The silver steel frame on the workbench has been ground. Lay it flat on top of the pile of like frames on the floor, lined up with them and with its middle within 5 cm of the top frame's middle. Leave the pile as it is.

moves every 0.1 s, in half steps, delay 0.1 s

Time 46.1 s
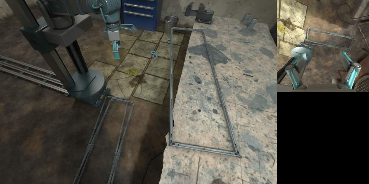C553 R473606395504600497505497400096e453555413

hold
R505502503498498499500
R512504506496494498500
R529512515493488496500
R546520524488480496500
R567528532484472496500
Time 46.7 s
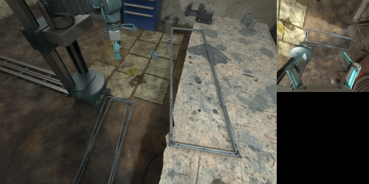C553 R474607396504600495507495400096e454556415

R583534540478464495500
R595536546476458494500
R601538549473456495500
R602540552473456495500
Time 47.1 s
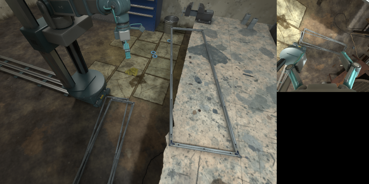C553 R486612402508599486524485404096e461560424

R602540550471456496500
R602540550470458498500
R602540552469458500490
R602540552470458501500
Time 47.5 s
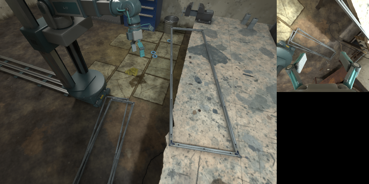C553 R502618409514596474545470416096e472567436

R602540552470458502479
R602540550469458504500
R604542551468460506483
R604540551468460506500
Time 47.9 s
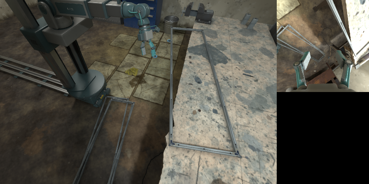C553 R518624417520590462563459434075e483575448

R602540552467462508485
R602540552464462509500
R602540552464462509500
R598538550466466510500
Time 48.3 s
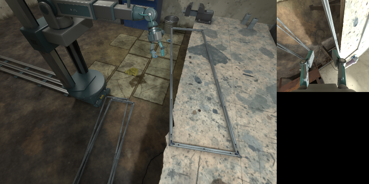C553 R534631425525584451576452457055e495583459

R589534545469470511500
R571528536475476510500
R553520527481482506500
R532512516489488503500
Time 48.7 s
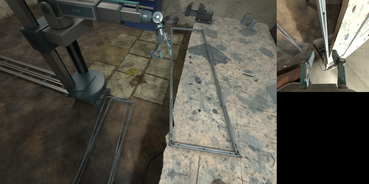C553 R548636432530576442585451479055e507592469

hold
hold
hold
R502502501
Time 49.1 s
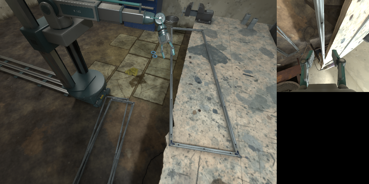C553 R552638434531574440586451486055e510594472

R504506497
R507514490
R512530481
R518544473
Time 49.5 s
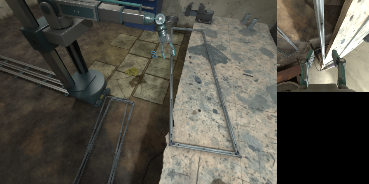C553 R553639433532574440586451486055e510595472

R525556472
R530564473
R531564478
R529560483500500500480
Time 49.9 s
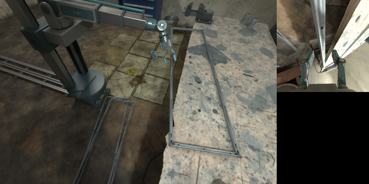C553 R556647429531574440586451486055e513601468

R523548489
R517536493
R511520497
hold
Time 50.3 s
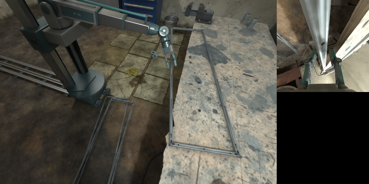C553 R560655427531574440586451486036e518609466

hold
R500500500500500500465
R500500500
hold
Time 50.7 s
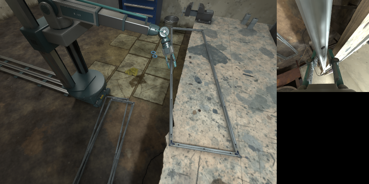C553 R561656427532574440586451486024e518610466

hold
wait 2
R501492498
R503482499
R503464499
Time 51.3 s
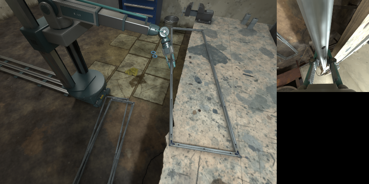C553 R560656427531574440586452486019e518610466

R504442500
R507418499498500499500
R512396499
R521382497
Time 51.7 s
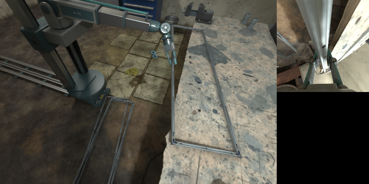C553 R561647427531574440587452486020e519604466

R529372497
R539370495
R546372494
R551372492
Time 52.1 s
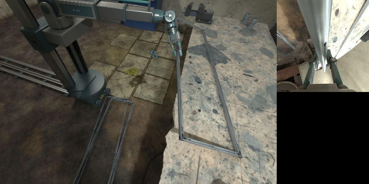C553 R566629426531574440587452486020e523588465

R556374492
R561378491
R563378492
R568380490499500502500
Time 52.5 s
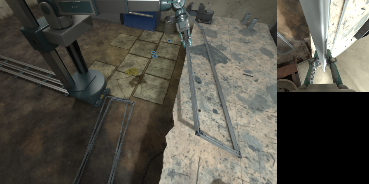C553 R575610425532574440586452486019e531572464

R573382490501500507500
R581392487502500519500
R587404488503502529500
R591418488505502539500
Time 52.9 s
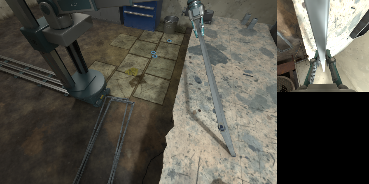C553 R587593423528576441589456486016e544556461

R589434489506502546500
R580442489506500546500
R568448490506500541500
R550450494504498536500
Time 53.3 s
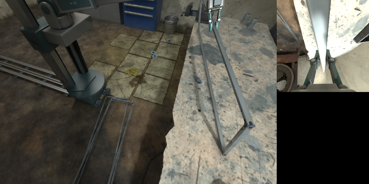C553 R601584421509582444596478484015e568543458

R531452496502500528500
R515454501500498518500
R503460504
R494470504498500504500
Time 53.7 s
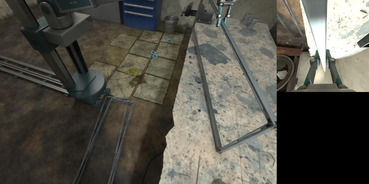C553 R606578420497584446599494485015e583536455

hold
hold
R499490502
hold
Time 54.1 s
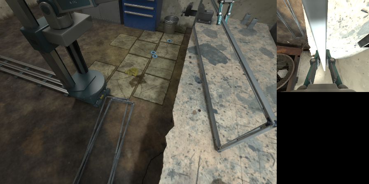C553 R606577420495584446599495484015e584534455

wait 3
R496488503
hold
R496486503
R496488503
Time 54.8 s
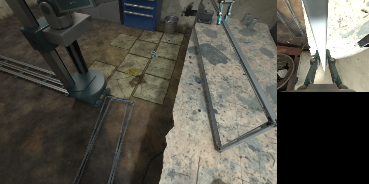C553 R606576420496584446599495484015e584534455

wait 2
R491484500
R483476498
R467464494498502499500
R450452488497504501500
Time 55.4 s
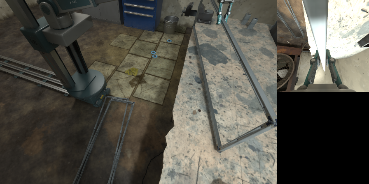C553 R605576420496584446599495484015e583533455

R429446484497506501500
R410442479496508500500
R388446472496510500500
R371454468496510500500
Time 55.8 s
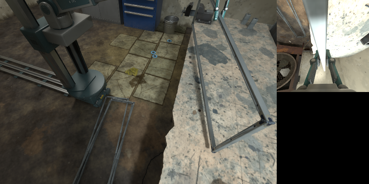C553 R596570417494584446598495482015e575528453

R362464463497510501500
R355472462498510499500
R355482459498510499500
R354492457498510499500
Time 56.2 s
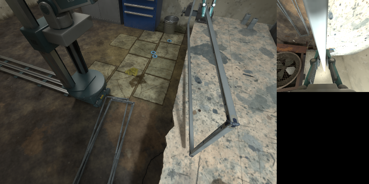C553 R576565412492583446597495477015e557524448

R355504453497510501500
R357514450497508501500
R361526447497506501500
R365536443497506501500
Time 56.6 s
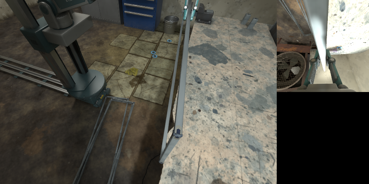C553 R553566404489584446596495472015e537525442

R371544441
R376552439
R382558437
R385564435
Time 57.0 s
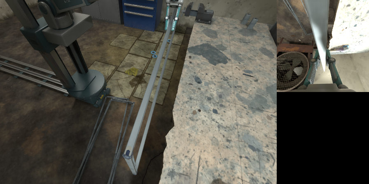C553 R533573395488583446595495470015e517533434

R389570432
R392574429
R397574429
R400576429
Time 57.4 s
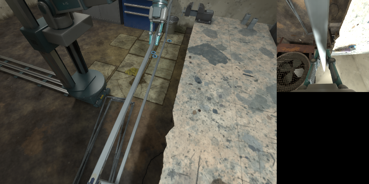C553 R516585384488583446595495470015e501544426

R400576427498500499500
R401578425498498499500
R402578423
R405578422497498501500
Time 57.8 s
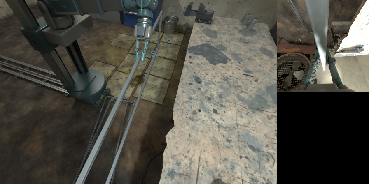C553 R500599372488584446595494470015e486556416

R405576422497498501500
R406576421497498501500
R404574420497498501500
R405574418497498501500
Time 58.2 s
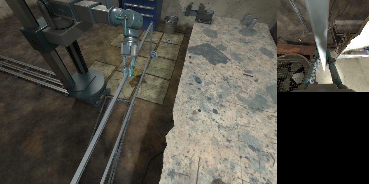C553 R485612359489584446596494472015e472567406

R405572418497496501500
R407570419
R414564427
R421556435497498501500
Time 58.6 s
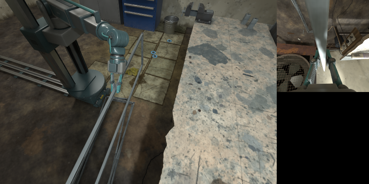C553 R471625346490584446596495474015e459579395

R435546447
R448536458
R464524470
R476512481498500499500
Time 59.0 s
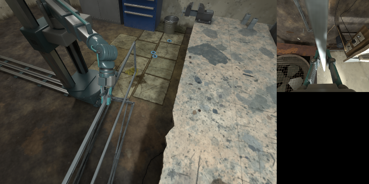C553 R460635336490583446597495475015e449587387

R487502491
hold
R497494501
hold
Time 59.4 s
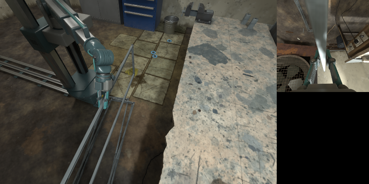C553 R457638334491584446597495475015e446589384

hold
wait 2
R498496504
R498504504e498508504
R499518502e499522502
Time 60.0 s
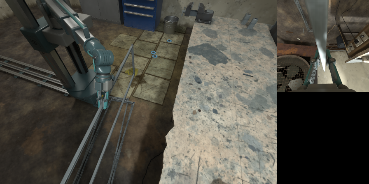C553 R456638334491584446597495475015e446589384

R501532503e499536502
R501544503e499548502
R501556503e499560502
R501558503e498562504
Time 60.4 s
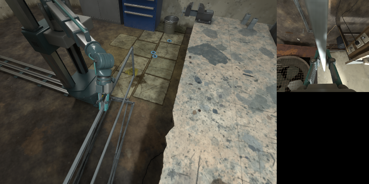C553 R456643334491584446597495475015e446595384

R499556502e500560504
R498550504e498554504
R498548504e498552504
R500546504e498550504
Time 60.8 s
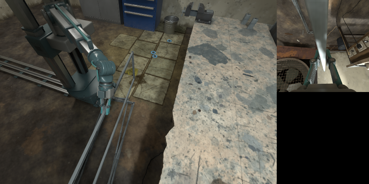C553 R456654333491584446597495475015e446605384

R501544503e499550502
R501546503e499550502
R501542503e499548502
R499546502e501550503
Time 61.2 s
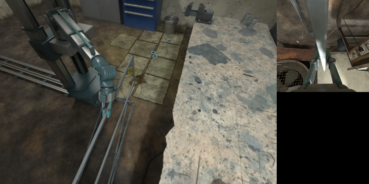C553 R456662334491584446597495475015e446613384

R499544502e499550502
R499546502e499552502
R499550502e499556502
R500554504e498558504
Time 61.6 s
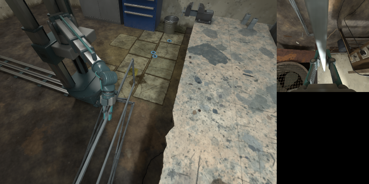C553 R456671333491584446597495475015e446622384

R500552504e498556504
R501550503e498554504
R501542503e499548502
R499546502e501550503
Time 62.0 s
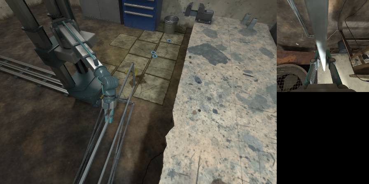C553 R456680334491584446597495475015e446631384

R499544502e499550502
R499542502e498548504
R499534502e499540502
R501524503e498530504
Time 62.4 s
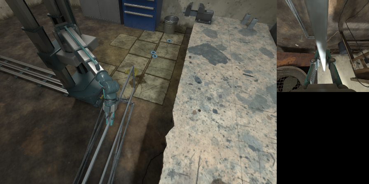C553 R456688334491584446597495475015e446640384

hold
hold
hold
hold
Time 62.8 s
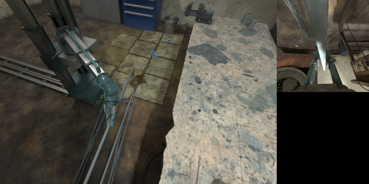C553 R456692334491584446597495475015e446644384

hold
R498498504e498502504
R498506504e498510504
R499518502e499524506
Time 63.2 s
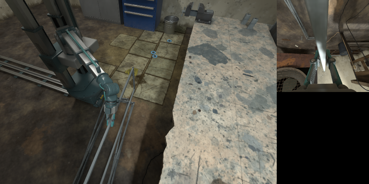C553 R456693334491584446597495475015e446644384

R501532503e499536502
R501544503e498548504
R501552503e499556502
R499556502e501558503
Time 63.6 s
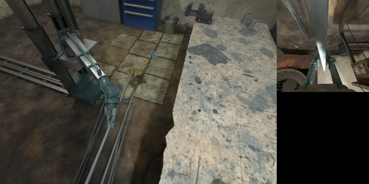C553 R456699334491584446597495475015e446649384

R499546502e498550504
R499542502e498546504
R501536503e499542502
R501544503e498548504
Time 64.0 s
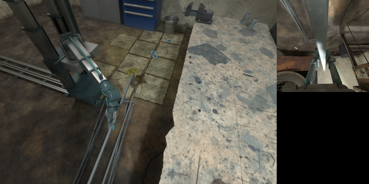C553 R456708334491584446597495475015e446658384

R501540503e501544503
R501540503e498544504
R499536502e501540503
R499534502e499540502
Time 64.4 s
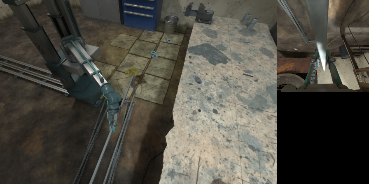C553 R456716334491584446597495475015e446666384

R499540502e497546501
R501548503e499554502
R501552503e498556504
R501548503e500552504
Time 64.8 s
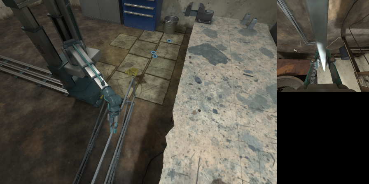C553 R456724334491584446597495475015e446674384

R499542502e498546504
R499536502e500540504
R499530502e498534504
R501526503e499532502
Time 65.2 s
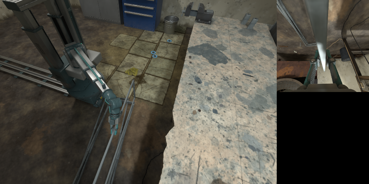C553 R456732334491584446597495475015e446682384

R501534503e498540504
R501544503e500548504
R499540502e498544504
R499534502e500538504
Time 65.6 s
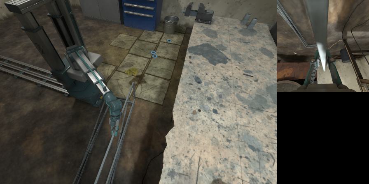C553 R456739334491584446597495475015e446688384

R499526502e498532504
R501528503e498534504
R501528503e498534504
R501522503e498528504
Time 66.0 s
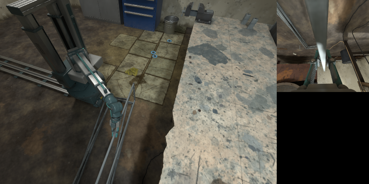C553 R456745334491584446597495475015e446695384

hold
hold
R499494502496500500500
hold
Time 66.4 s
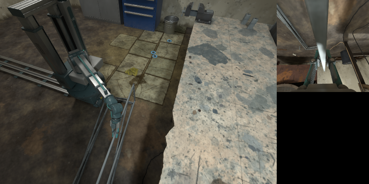C553 R456747334491584446597495475015e446699384

hold
hold
R498498504498500499500
R493508505497500496500
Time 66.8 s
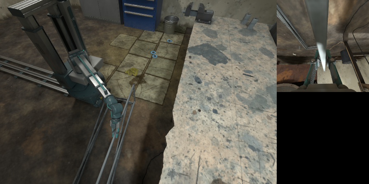C553 R456748334491583445597494475015e446699385

R486522506496500494500
R478532509497500489500
R470538510495500488500
R464538513496500487500
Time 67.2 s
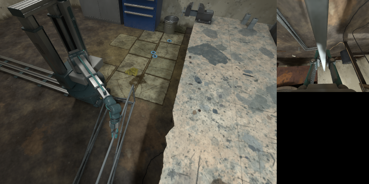C553 R454752334494583445596491475015e443702385

R459530515495500484500
R454520515494500481500
R445512515493500478500
R439508518492500476500
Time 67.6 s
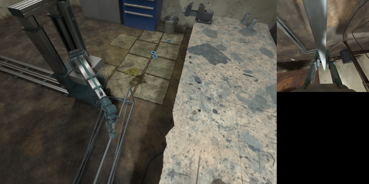C553 R448758336501582443595482476015e435708388

R426512521490500470500
R416518524490500466500
R401530526490500459500
R393540529489500456500
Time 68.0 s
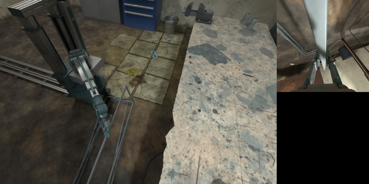C553 R436761339514578439591466477015e419711394

R388550530489500456500
R388558530490500461500
R389566529495500479500
R389574529499502502500
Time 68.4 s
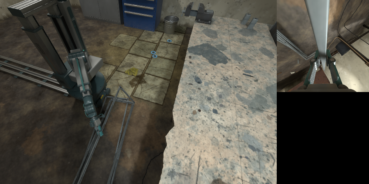C553 R420768343532569435581445481015e396720402

R392582528506502523500
R396592528510502539500
R404598525512502547500
R412608523516500548500
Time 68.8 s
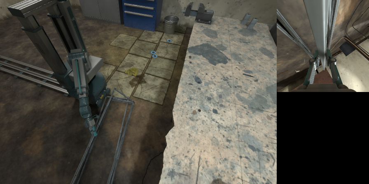C553 R403781347525573436586453480019e384730406

R422612521517502551500
R430618518517502551500
R443618516514500552500
R456618511513500549500
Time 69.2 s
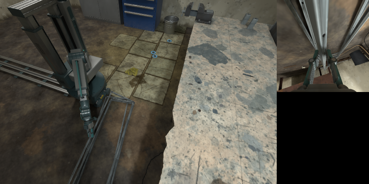C553 R391799350505581442594477476021e382740405

R473608509510500541500
R487598504508500533500
R497576501
R504562500503502508500
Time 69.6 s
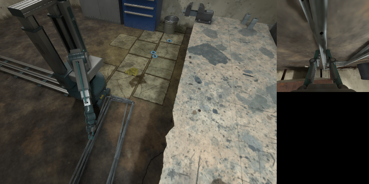C553 R386816351487584447597500476017e387754402

R509544500501502498500
R507530499498502495500
R504516500498502495500
hold
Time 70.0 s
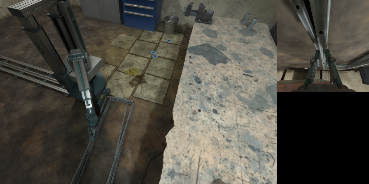C553 R387824351486584447597501476015e389762401

hold
hold
hold
R504498497500500500520
hold
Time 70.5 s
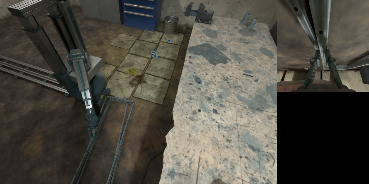C553 R387825351486584447597500476015e389763401

hold
R500500500500500500500
hold
hold
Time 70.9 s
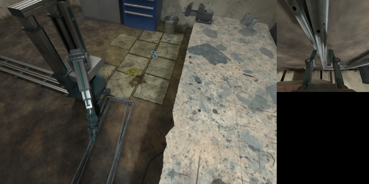C553 R387825351487584447597500476035e389763401

R500494500
R500484500
R501464503500500500540
R502440505500500500540
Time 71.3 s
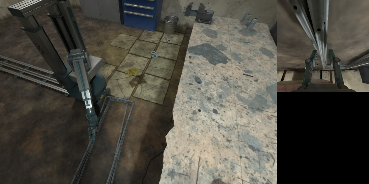C553 R387823351487584447597500476035e389762401

R503412513500500500540
R506390523500500500540
R509376536500500500540
R511370548500500500527
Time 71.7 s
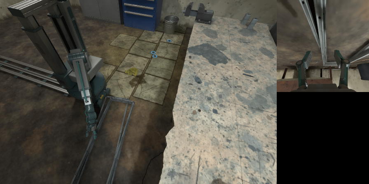C553 R388810353487584447597500476076e389752403

R513374554
R512386551
R510408541
R508434529
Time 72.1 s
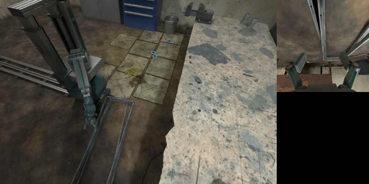C553 R390791361487584447597500476096e390735412

R507460517
hold
hold
hold
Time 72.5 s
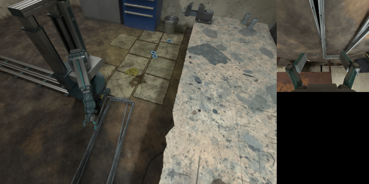C553 R391784364487584447597500476096e390727416

hold
hold
hold
hold
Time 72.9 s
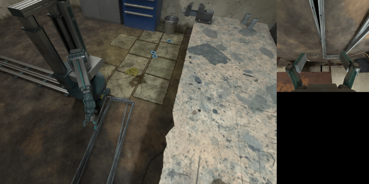C553 R391784364487584447597500476096e390727416

hold
hold
hold
hold
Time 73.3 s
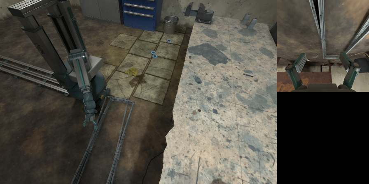C553 R391784364487584447597500476096e390727416

done
